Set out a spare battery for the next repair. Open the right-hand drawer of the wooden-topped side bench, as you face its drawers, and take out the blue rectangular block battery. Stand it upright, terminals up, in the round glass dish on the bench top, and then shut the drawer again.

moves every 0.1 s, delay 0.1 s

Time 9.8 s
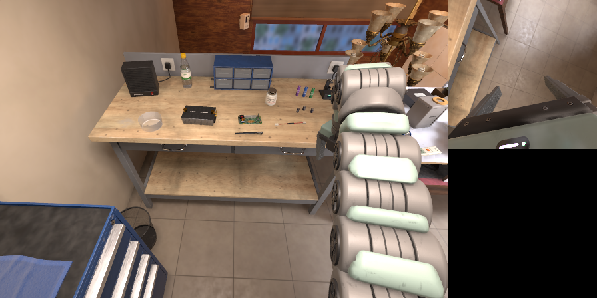C548 R585627349521598495551485415110e554556300

hold
B503498501
B511494504
B522488507
B533482511
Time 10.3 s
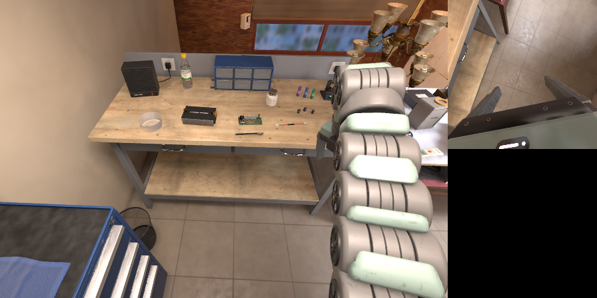C548 R585627349521598495551485415110e554556299

B543477514
B550474516
B554471518
B555470519
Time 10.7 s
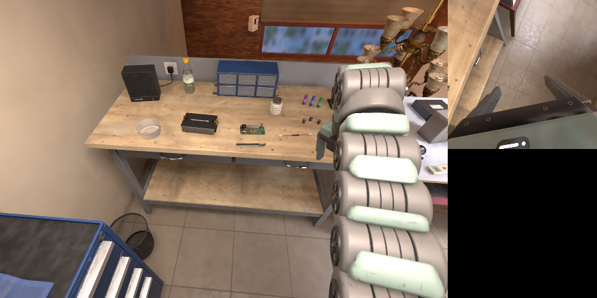C548 R585627349521598495551485415110e554556300

B555470518
B553472517
B548475516
B541479514
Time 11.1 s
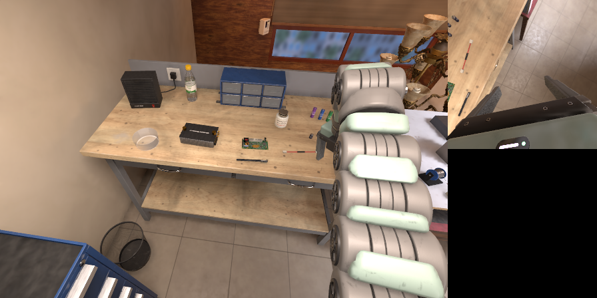C548 R585626349521598495551485415110e554556300

B532483511
B521488507
B510495503
hold
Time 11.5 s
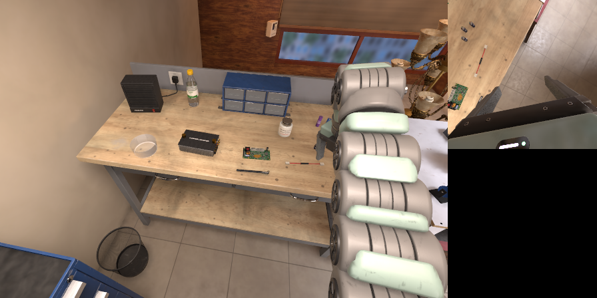C548 R585626349521598495551485415110e554556300

hold
hold
hold
hold
R500504501501501501460
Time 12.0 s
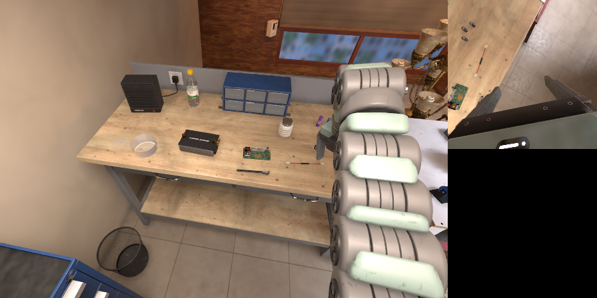C548 R585627349521598495551485415110e554556300

R501509503503503501460
R502518506506506502460
R502525509509509503460
R501533511511511505460
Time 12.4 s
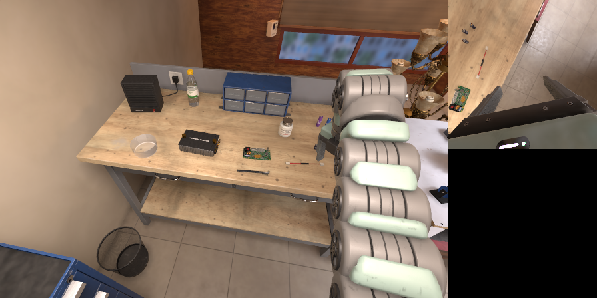C548 R586632351519598500545491411096e557564298

R502535514513512505460e512536486
R503538514513513505460
R503538513513513505460
R503538513514513505468
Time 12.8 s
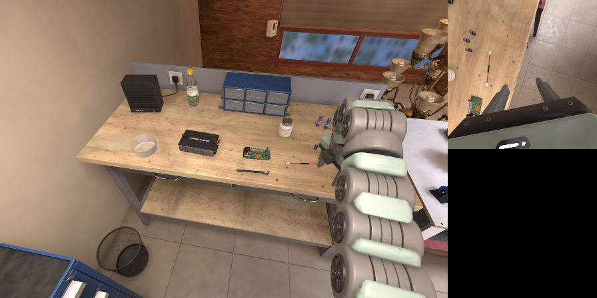C548 R587646357513598514529510405060e561580294

R504537513514513505500
R503537510515512505500
R502537504515510504500
R500531498515507503500
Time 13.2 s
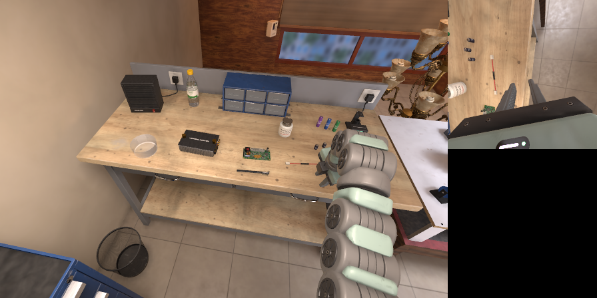C548 R588662361510595531510530405032e559600286

R498526494514504502500
R499522491513503501500
R499521490512503501500e465539485
R499520488512502501500e463538488
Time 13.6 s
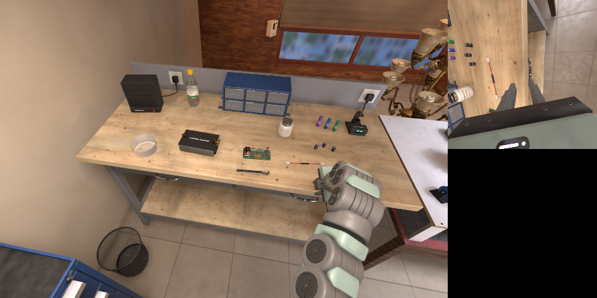C548 R588672358510587548503548412032e548617278

R498522486511502500500
R498526486513502500500
R497530486516502501500
R500534490517504501500
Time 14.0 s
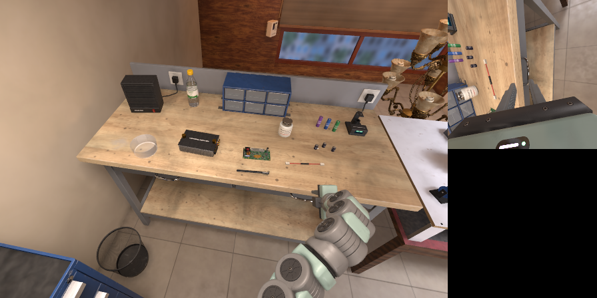C548 R587682353510577563500564423032e535632271

R501536500516505501500e492553478
R504534512513505502500e504547482
R506530520511504502500e512529488
R504523522509503502500
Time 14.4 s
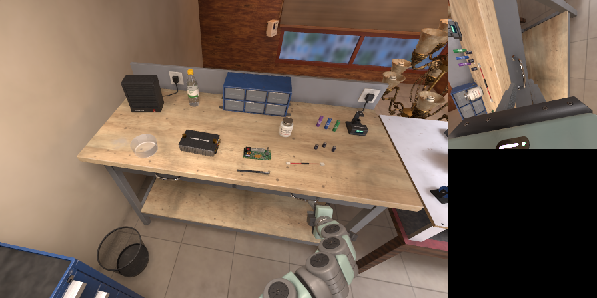C548 R588696353512564576494577436032e534647265

R502517515505503501500
R502508508503502501500
hold
hold
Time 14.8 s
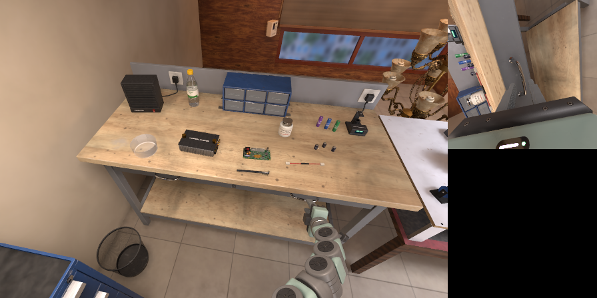C548 R589704359513557581490582444032e539652262

R500499501
hold
R500501502
R501504504
R502507509500500499500
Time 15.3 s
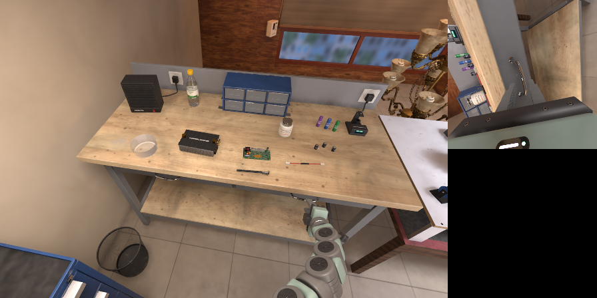C548 R589704360513557581490582444032e540652263

R502510513
R501513516
R504514517
R503513515
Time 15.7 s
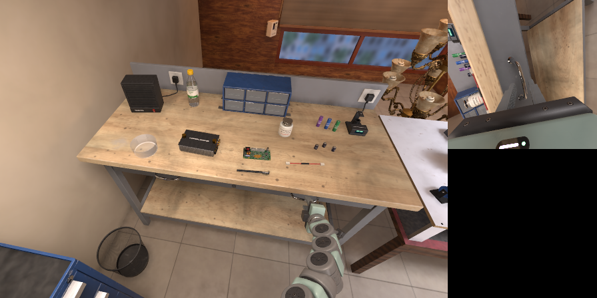C548 R590709366514557581490582444032e550649264

R504511512499500500500
R502508510
R502505507
R500504503
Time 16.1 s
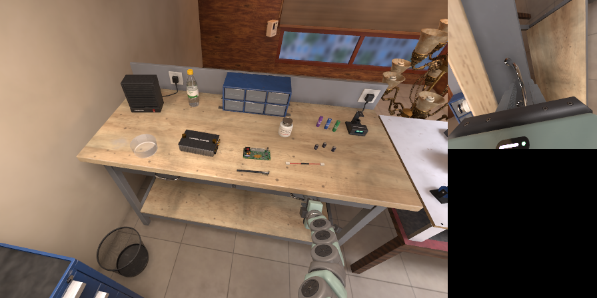C548 R591712371514557581490582443032e556647267

R501501502
hold
hold
R500500500500500500468
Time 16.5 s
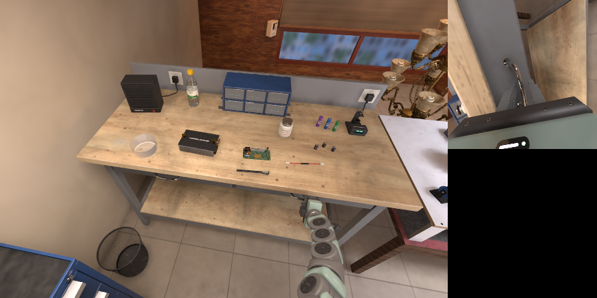C548 R591713372514558581490582443032e556647268

hold
hold
hold
hold
hold
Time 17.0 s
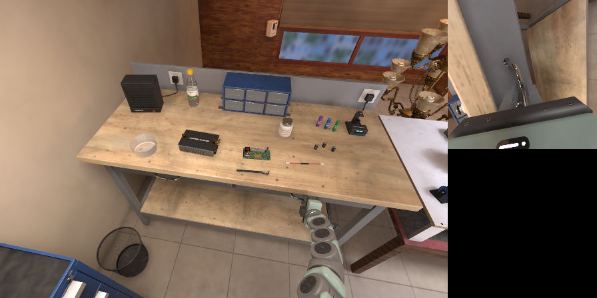C548 R591713372514558581490582443020e556647268

hold
hold
hold
R500501498
R500501497
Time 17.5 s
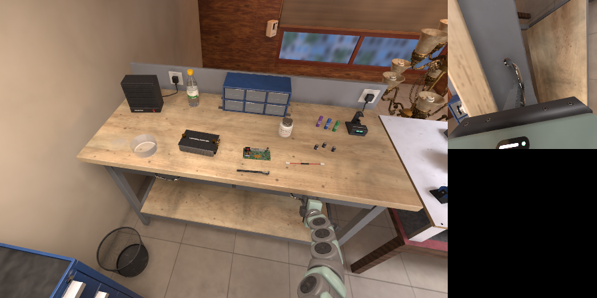C548 R591713372514557581490582443012e556647268

R499501493
R498501488
R496500480
R494500469
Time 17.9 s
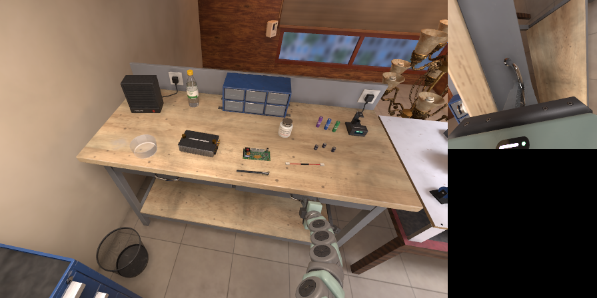C548 R591713370514557581490582444012e555649266

R493501459
R492501454
R492502453
R492503453
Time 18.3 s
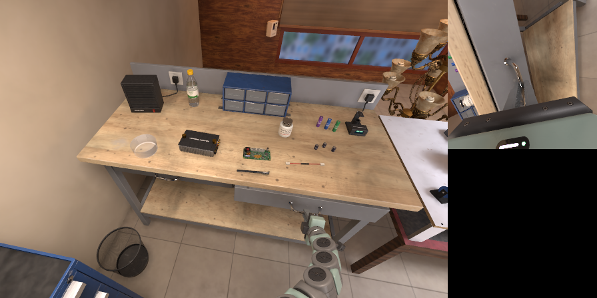C548 R587712350513557581490582444012e534659257

R492504452
R492504452
R492505451498501499500
R492505451497501499500
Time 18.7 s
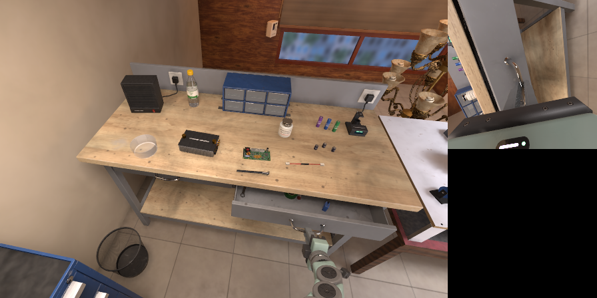C548 R583712329513557581489582444012e523665247

R492504450496501499500
R491504449
R492504453
R493503458
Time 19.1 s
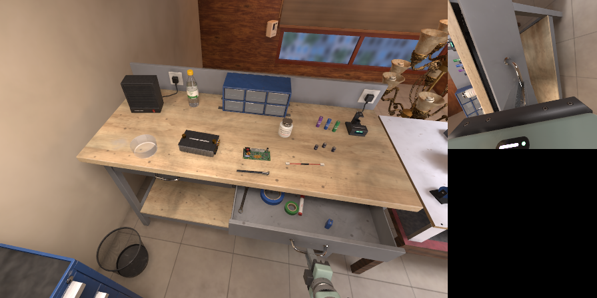C548 R579712309514558580489581443012e515667236

R494503469
R496503478
R498503489
R498503494498500500500
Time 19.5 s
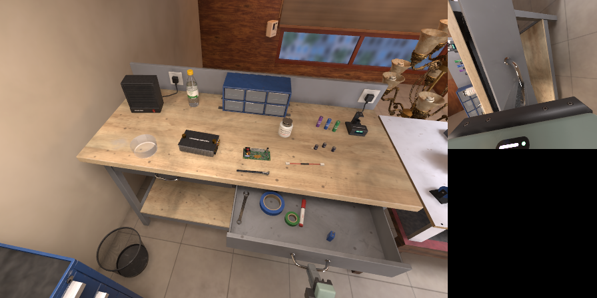C548 R578712300514558580489581443012e513669231

hold
hold
R500501498500500500500
hold
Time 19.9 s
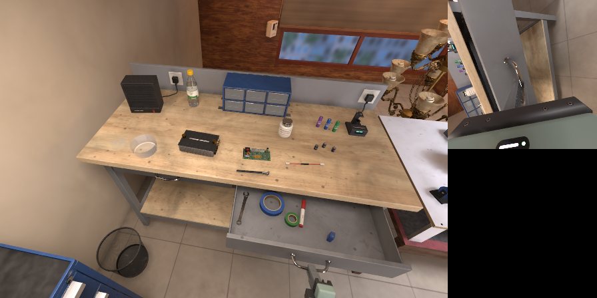C548 R578712300514559580488581443012e513669231

hold
hold
R500500499500500500500
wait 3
R500500500
hold
hold
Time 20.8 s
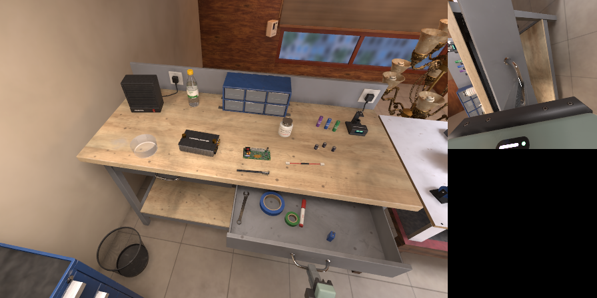C548 R578712300514558580488581443012e513669231

hold
hold
R500500500500500500532
hold
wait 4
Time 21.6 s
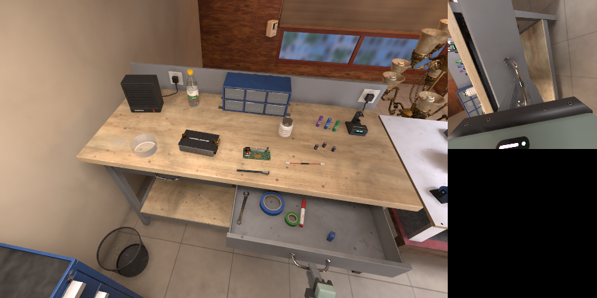C548 R578712300514558580488581443036e513669231

hold
hold
R499500497
R498499493498500499500e499502493
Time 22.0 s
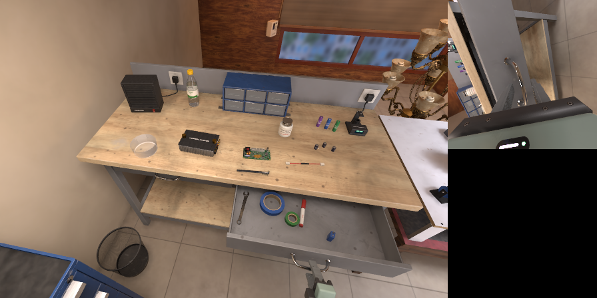C548 R578712300514558580488581443044e513669231

R500494489497500499500
R506486488496501498500
R514479490494502497500
R522475492491503496500
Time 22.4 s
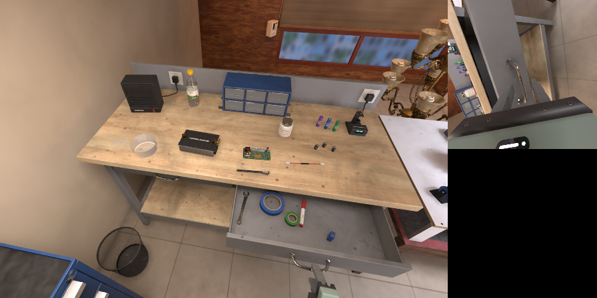C548 R579708295517562577489578439044e512668229

R528474496488505495500
R528479501486506494500
R525485506485507493500
R521489509485507493500e511489521
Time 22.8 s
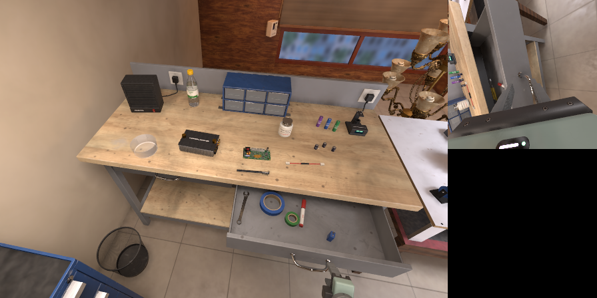C548 R591698295529574560490565425044e521662234

R517492511484507493500
R516494512484507492500
R516494511484507492500
R517493512485507493500
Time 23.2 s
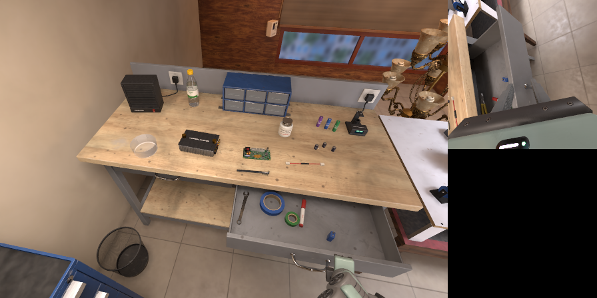C548 R598695299542582538488547413044e526658244

R516494511485507493500
R516493511484507492500
R515494510484506493500
R515492511485507493500
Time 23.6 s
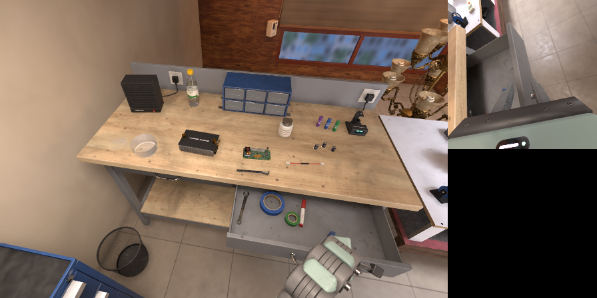C548 R605692304553583515483528406044e531653257

R515493510484507493500
R515491512484507493500
R515491511485506493500
R512492509487505494500
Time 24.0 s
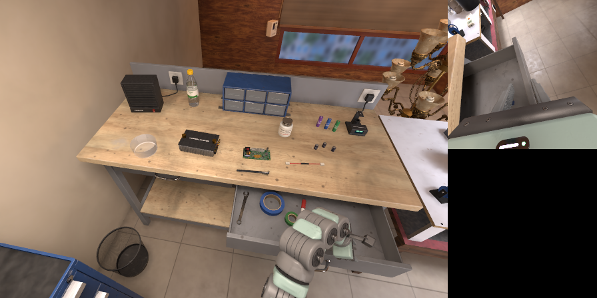C548 R612689309562578490475508404044e535647274

R509495507490504495500
R506496505493503497500
R503498502
R501499501499500499500
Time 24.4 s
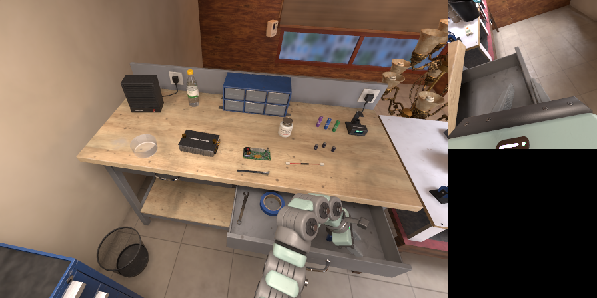C548 R615687311565573479470499405044e536642282

hold
R499500501500500500500
hold
B502502498
B508508494
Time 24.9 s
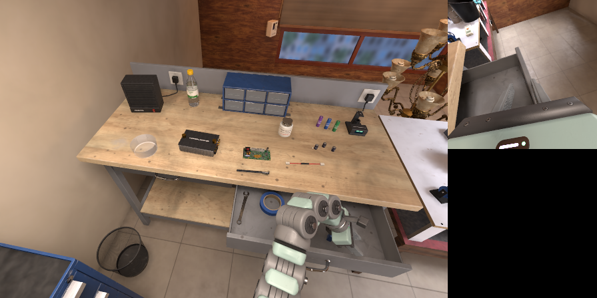C548 R615687311565573479470499405044e535642283

B516516488
B525524482
B532530476
B538536472
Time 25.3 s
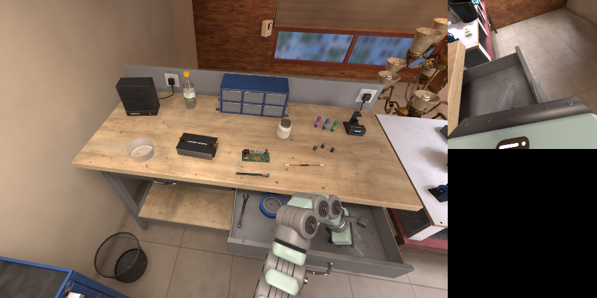C548 R615687311565573479470499404044e535642284

B543540469
B547543466
B548544465
B547544465
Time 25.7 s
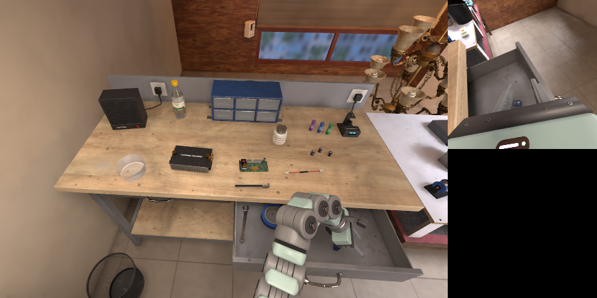C548 R615687311565573479470499404044e534642285

B545542467
B542539469
B536534473
B529528478
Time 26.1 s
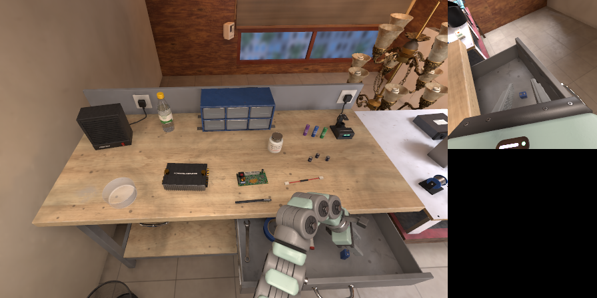C548 R615687311565573479470499405044e535642284

B522521484
B514513490
hold
hold
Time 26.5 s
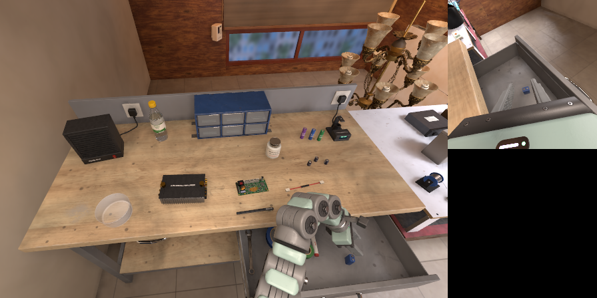C548 R614687311565573479470499405044e535642282

hold
R500500500
hold
hold
hold
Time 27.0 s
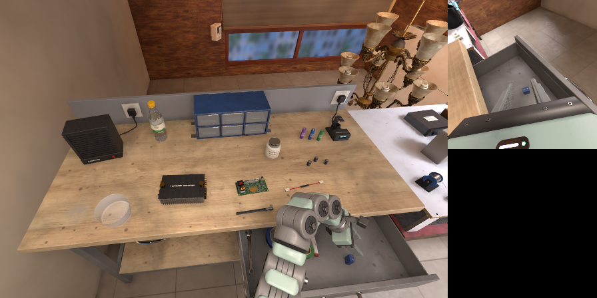C548 R615687311565573479470499405044e535642282

R501505500
R502511499
R504521497501499500500
R506530496501498500500
R509538495501498501500
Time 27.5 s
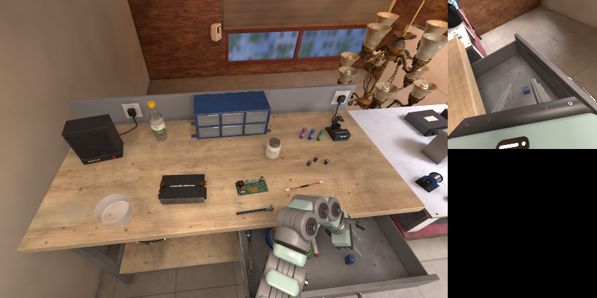C548 R616693310565573480471499404044e536646280

R511540497501498501500
R511538496501498500500
R509535496
R507528498
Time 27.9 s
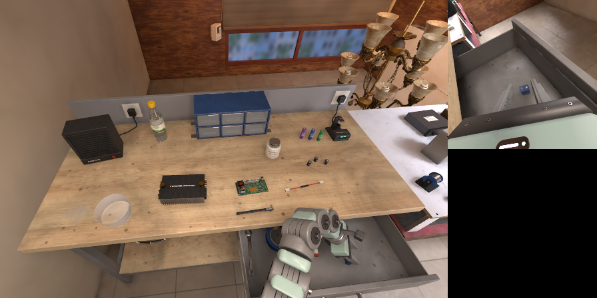C548 R620709309565573481473500404044e540650278

R504521499
R502513500
R500508499
R500503500
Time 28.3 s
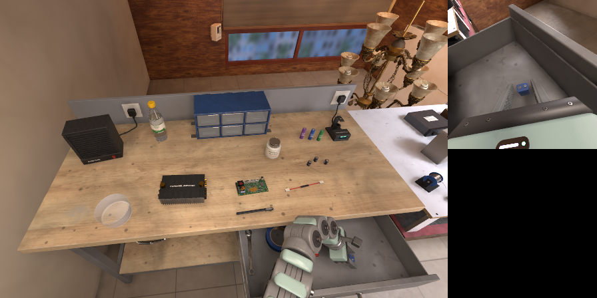C548 R622717308566573482473500404044e541651279

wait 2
R500500500500500500460
R500500500500500500460
R500500500500500500460
hold
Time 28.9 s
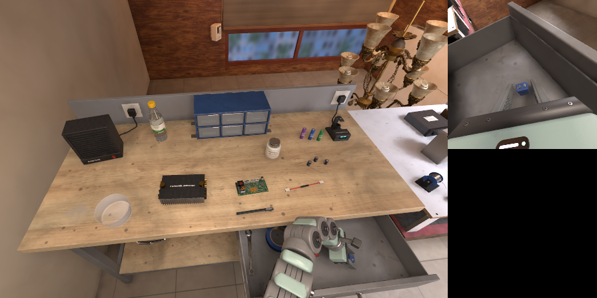C548 R622718308566573482474500404043e541651279

R500500500500500500460
R500500500500500500467
hold
hold
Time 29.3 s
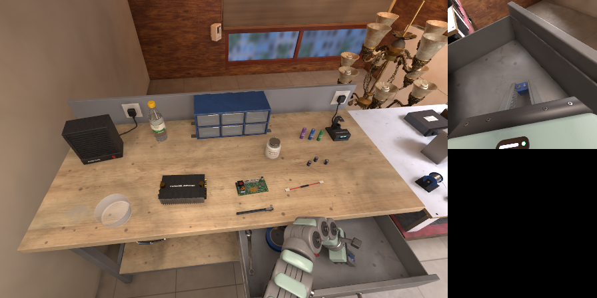C548 R622718308566573482474500404026e541651279

R500499500
R500496499
R500491498
R500483497
R499476496
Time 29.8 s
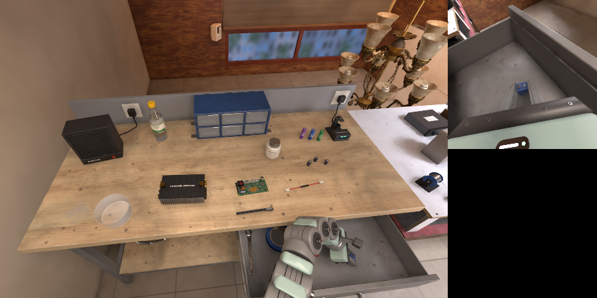C548 R622714307565574482474500404026e540651277

R492470498500499500500
R482470498
R470472502499499500500
R461473507499499499500
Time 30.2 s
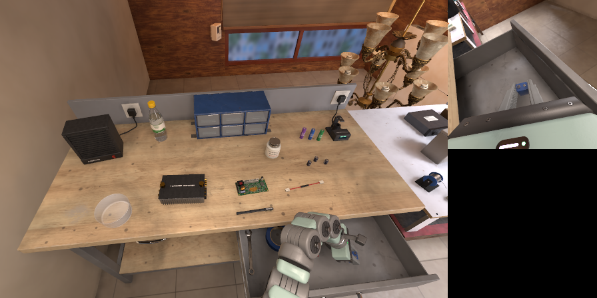C548 R617703307565574484475501403026e537651274

R454476509499498500500e465499505
R450479509499498500500e463499506
R450477510499499500500e464496507
R449477511499498500500e459494510
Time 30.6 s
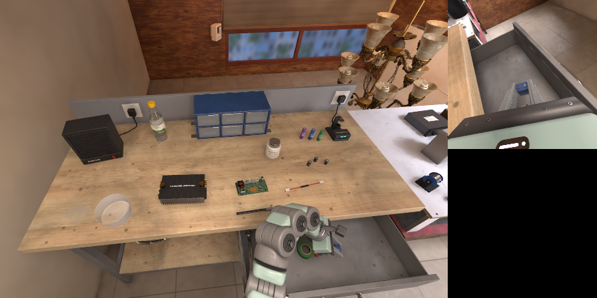C548 R595691311566574486479501402026e520651275

R449477511499498500500e452491513
R449478510499498500500e447488514
R449476510499498500500e446484513
R449476510499498500500e446480511
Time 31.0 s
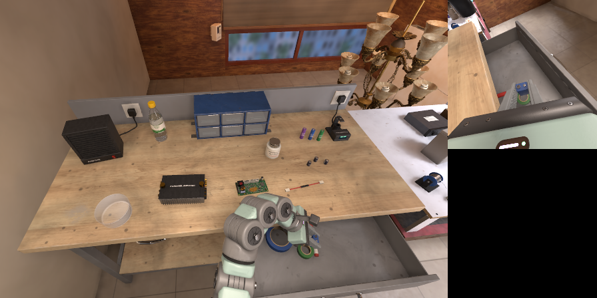C548 R574681315566574489483501402026e499646279

R449477510499498500500e446476508
R449477510499497499500e448474505
R448479510500495499500e448474496
R448483509500492500500e450475488
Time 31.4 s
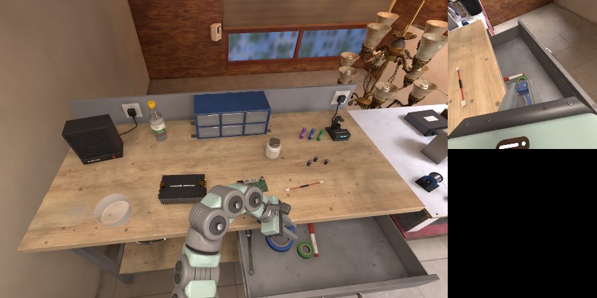C548 R552672319567573492488500401026e477636280

R447488507500488500500e452481480
R446491505500485500500
R444494504500482500500
R444495505500481499500
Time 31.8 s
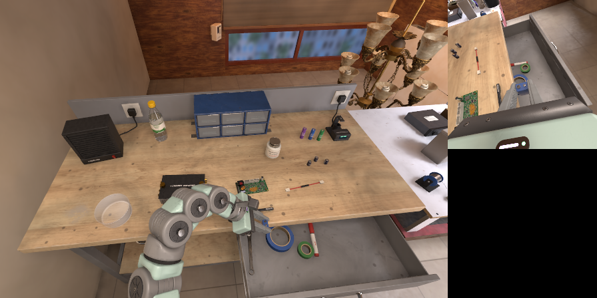C548 R532667322567574504505501400026e462630273

R443497504499481499500
R444496504500481500500
R444495505500482500500e473503471
R443496504500482500500
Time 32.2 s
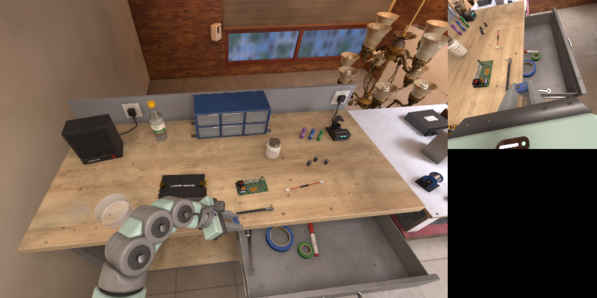C548 R505666324563574525536500407026e443628256

R442495505500481500500
R443496504500481500500e480499473
R443495504500481500500e482500474
R443495504500481500500
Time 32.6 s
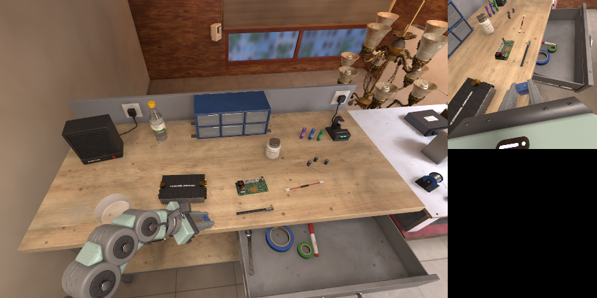C548 R481664325554573541560500420026e434628244

R442495504500481500500e485498479
R442495504501481500500e487499481
R442495504501481500500
R441496503500481501500e488496485
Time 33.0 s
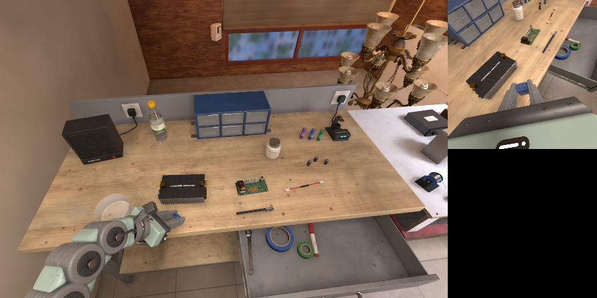C548 R456662327541573554580500440026e428627235

R441496503500481501500e490499490
R441496503500481500500
R441496502500481500500
R441496502500481501500e492496495
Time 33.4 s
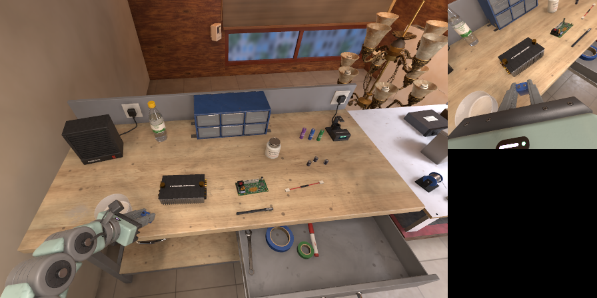C548 R434660328527573562592500460026e425626232

R441495502500481501500e492498498
R443495502500481501500e492496499
R448495502500482501500
R455497501500485500500
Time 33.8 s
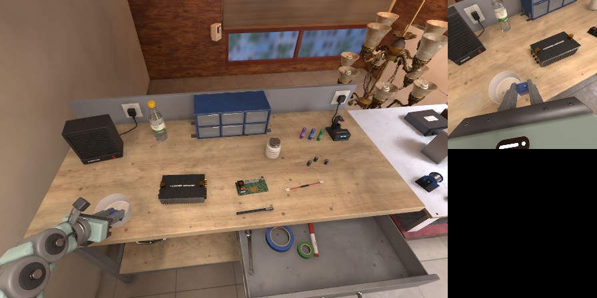C548 R407657329507574567599500489026e420624232

R467498501500489500500
R480499501500493501500
R492500501
hold
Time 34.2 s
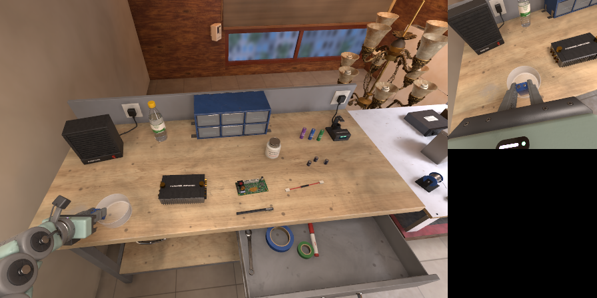C548 R397657329499573568600500500026e419622233

R500500500
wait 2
R501502504
R501504509
R501507518
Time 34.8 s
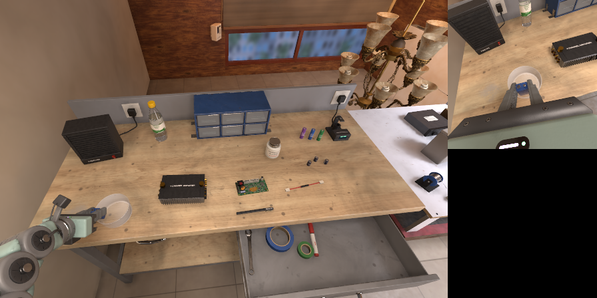C548 R397658331500573568600500500026e420623234

R501510525
R502513529
R502517527
R501522520
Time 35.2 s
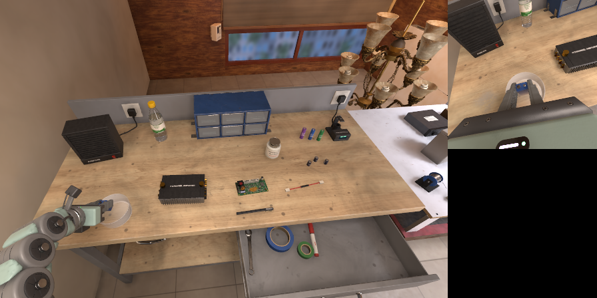C548 R398663341500574568600500500026e422624243

R501525513
R499525505
R500523502
R500518500
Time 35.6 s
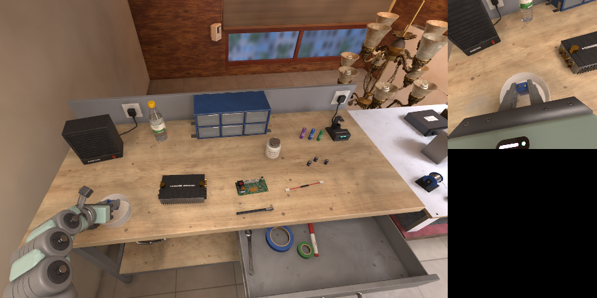C548 R398673345500574568600500500026e425630249

R500512501
R499507500
R500505500
hold
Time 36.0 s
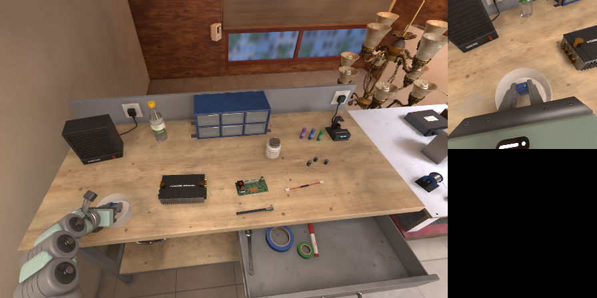C548 R398678345500573568600500500026e427633249

R500502500
hold
hold
R500501500500500500510
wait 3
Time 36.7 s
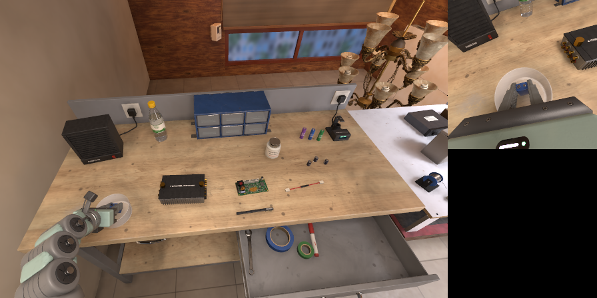C548 R398678345500573568600500500026e427633249

hold
hold
hold
R500497499
R500494498
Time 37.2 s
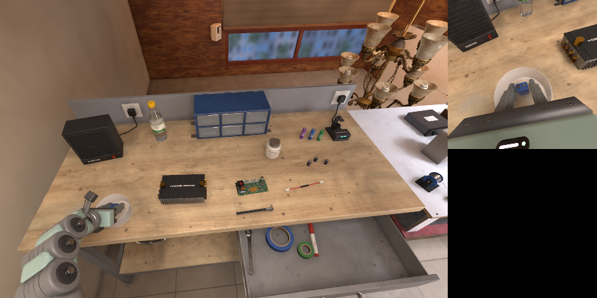C548 R398679345500573568600500500036e427633249

R499487498
R500481497
R500476496
R502475495
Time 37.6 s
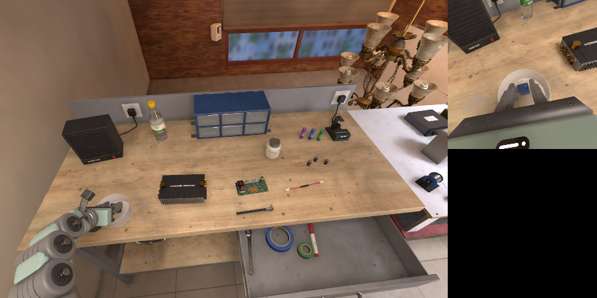C548 R398672344499573568600501500036e425630247

R502476494500501500500
R503480492501502500500
R503485493501502501500
R503492494
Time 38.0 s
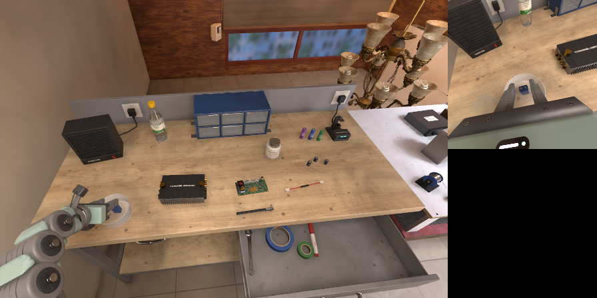C548 R399664342500573568600501499036e423626244

R502496497500501500500
hold
R500500500
hold
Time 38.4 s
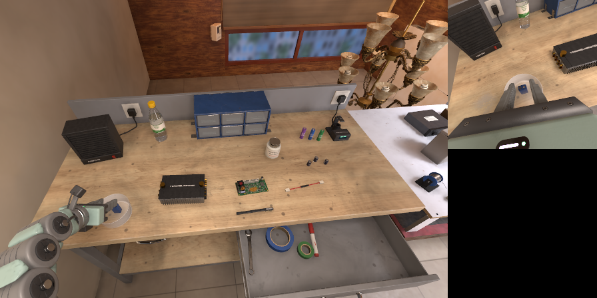C548 R400661340500573568600502498036e423625242

hold
hold
B499498500
B498493500
B496487500
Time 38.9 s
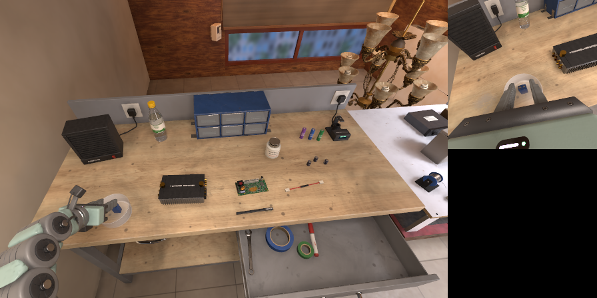C548 R400661340500573568600502498036e423625242

B494479499
B493472499
B491466498
B489460498
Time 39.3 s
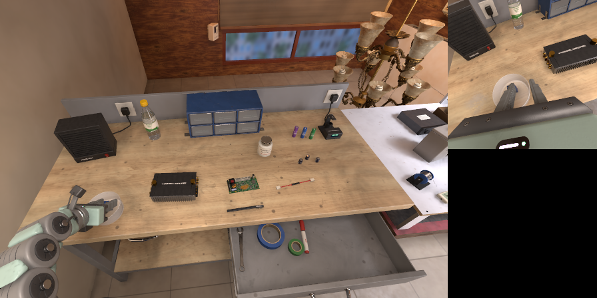C548 R400661340500573568600502498036e421625243

B487454498
B486449498
B485445498
B483441498
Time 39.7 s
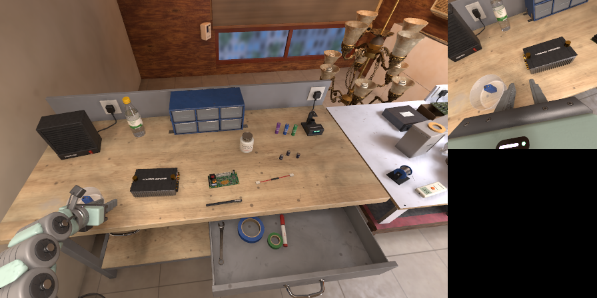C548 R400661340500573568600502498036e423625242

B482437498
B482435497
B482433497
B481432497
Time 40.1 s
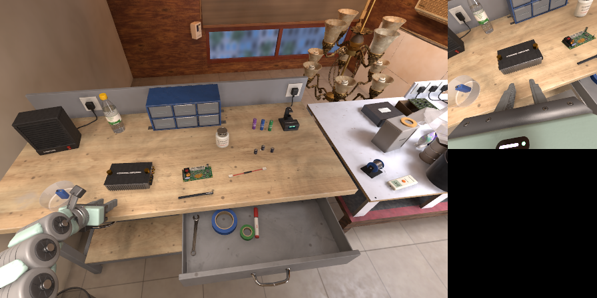C548 R400661340500573568600502498036e423625242

B481431498
B481431498
B481432497
B481434497
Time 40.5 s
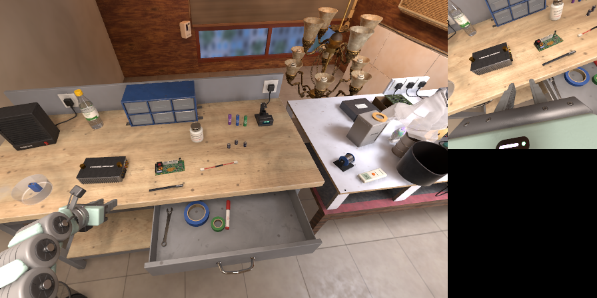C548 R400662340500573568600502498036e423625242

B482436497
B483439498
B484443498
B486448498
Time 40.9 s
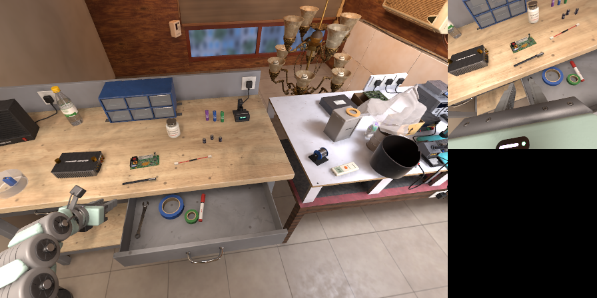C548 R400662340500573568600502498036e423625242

B487453498
B488458498
B490464498
B492471499
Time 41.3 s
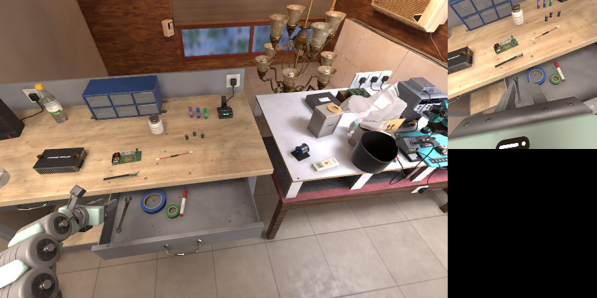C548 R400662340500573568600502498036e421625243

B494477499
B495484499
B497491500
hold
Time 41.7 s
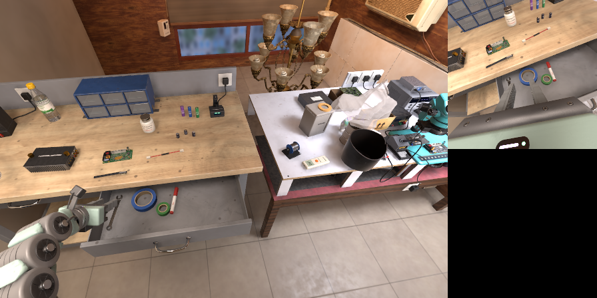C548 R400662340500573568600502498036e423625242

hold
R503503497500501500464
R509507493500501501500
R517513486501502502500
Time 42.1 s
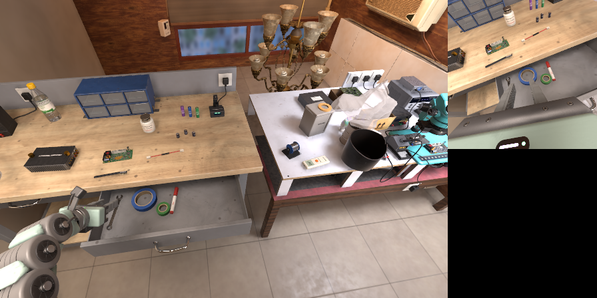C548 R401663339500573568600502497036e423627240

R525519481501504503500
R532525476502505503500
R536527474502505503500
R537529471502506502500
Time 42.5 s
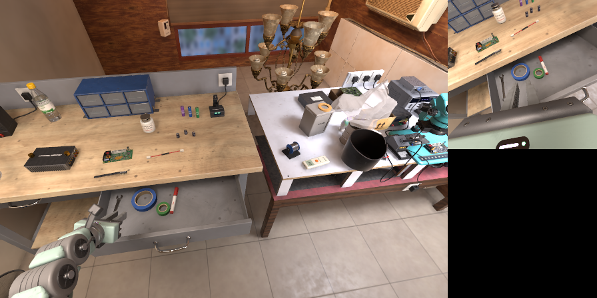C548 R413672329500572570599508492010e428634226

R537529471501506503500e522526464
R536529471501506503500
R537528473502506503500
R535530475502505503500
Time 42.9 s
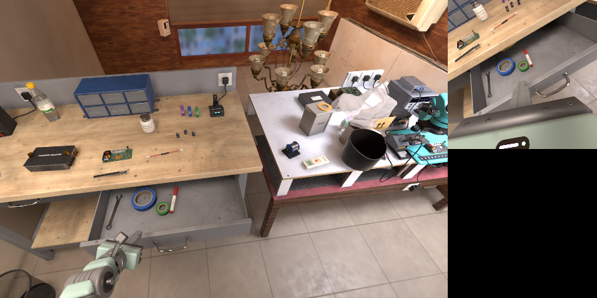C548 R429684317502570571598513484000e438643211

R535534477501504502500
R533537483501504502500e531526479
R531540487
R526537494501501500500
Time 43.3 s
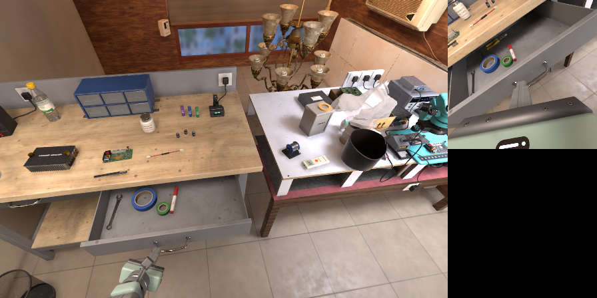C548 R443700309503569572596516480000e450653202

R520533499
R514522506500501500500
R507513509
R501506511
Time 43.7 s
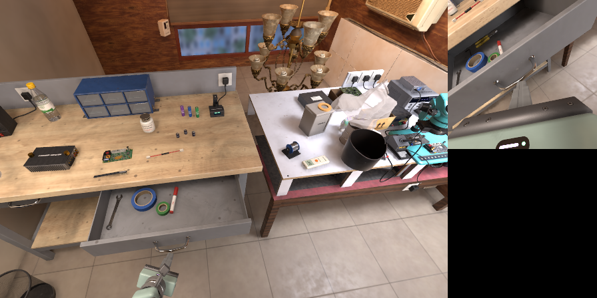C548 R449709310504569572596517479000e455658202

R499502513
R497500520
R496499527e495502526
R494499539e493502537
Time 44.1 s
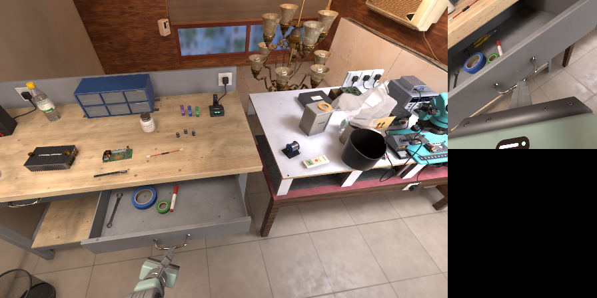C548 R449711318504569572596516479000e454660210

R493499546e495503545
R492499551e497502549
R492499551e499500551
R492499551e501498551
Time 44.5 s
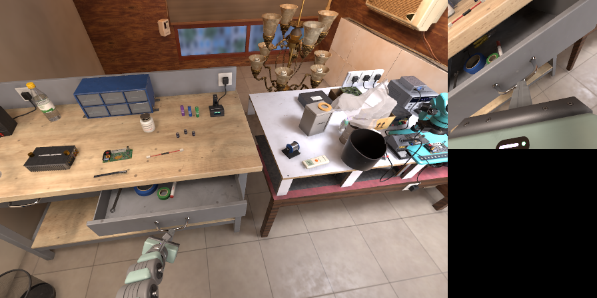C548 R446711338505569572596516478000e452661231

R491499551e502496551
R491499551e503493552
R491499551e505490552
R491499550e507488552
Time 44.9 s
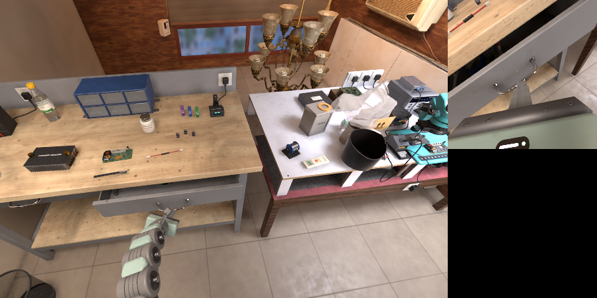C548 R443711360505569572596516478000e454658253

R491499548e507487551
R492499542
R493499534
R495499524
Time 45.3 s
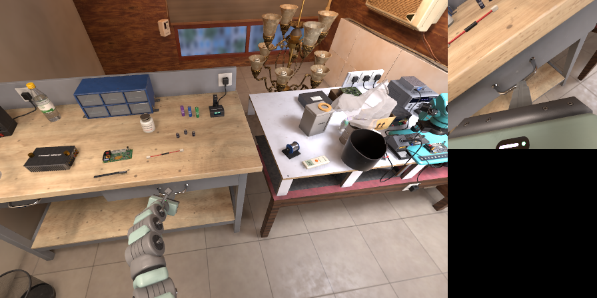C548 R440710376505569572596516478000e456654270

R496500517
R497500512
R498500509
R499499506
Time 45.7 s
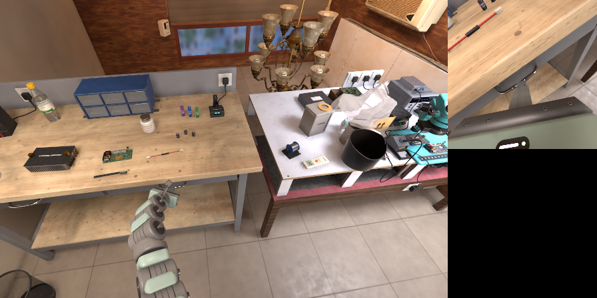C548 R439711383504569572596517478000e457649279

R499499505
hold
hold
R499499502501500501540
R500497498501500501540
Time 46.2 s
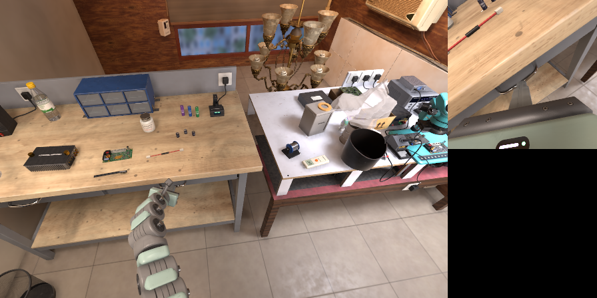C548 R439710384504569572596516478000e457648281

R501495489501500500540
R503492480500500499540
R503486473500500500540
R504482467500500500540e489506460
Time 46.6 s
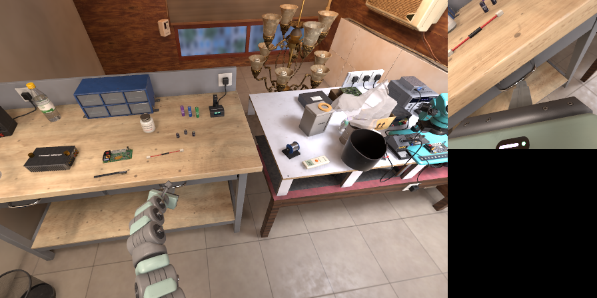C548 R440707378504569572596517479007e456652271

R506479463500500500540e487502457
R507477463501501500540
R507479465500501499540
R505482470500501499540
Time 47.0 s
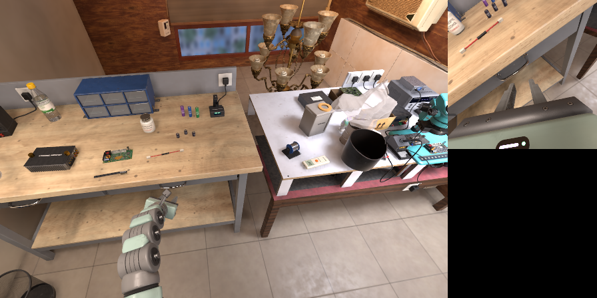C548 R442698363503569572596518479043e451652254

R503486480500501499532
R502491487
R501497493500500499500
hold
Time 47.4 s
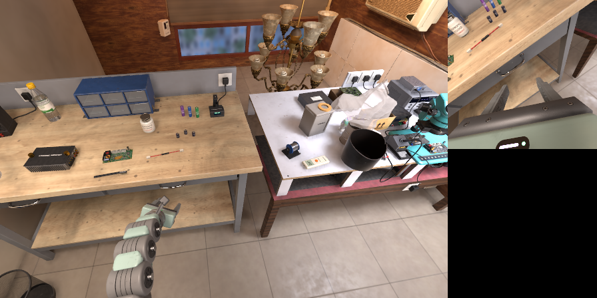C548 R443693355504569572596517479079e449651247

hold
hold
hold
hold
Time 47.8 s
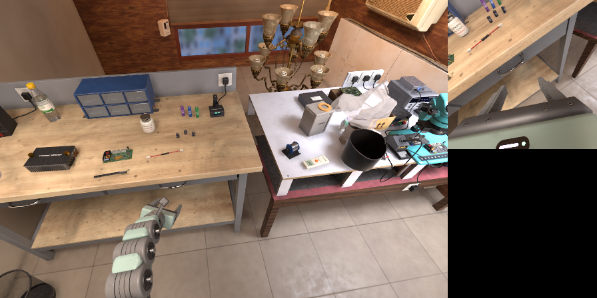C548 R443693355504569572596517479080e449652247

hold
hold
hold
hold
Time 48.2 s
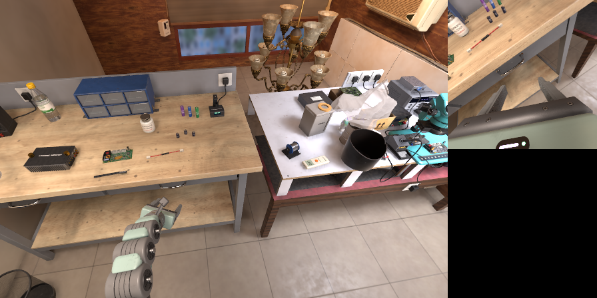C548 R443693355504569572596517479080e449652247

done
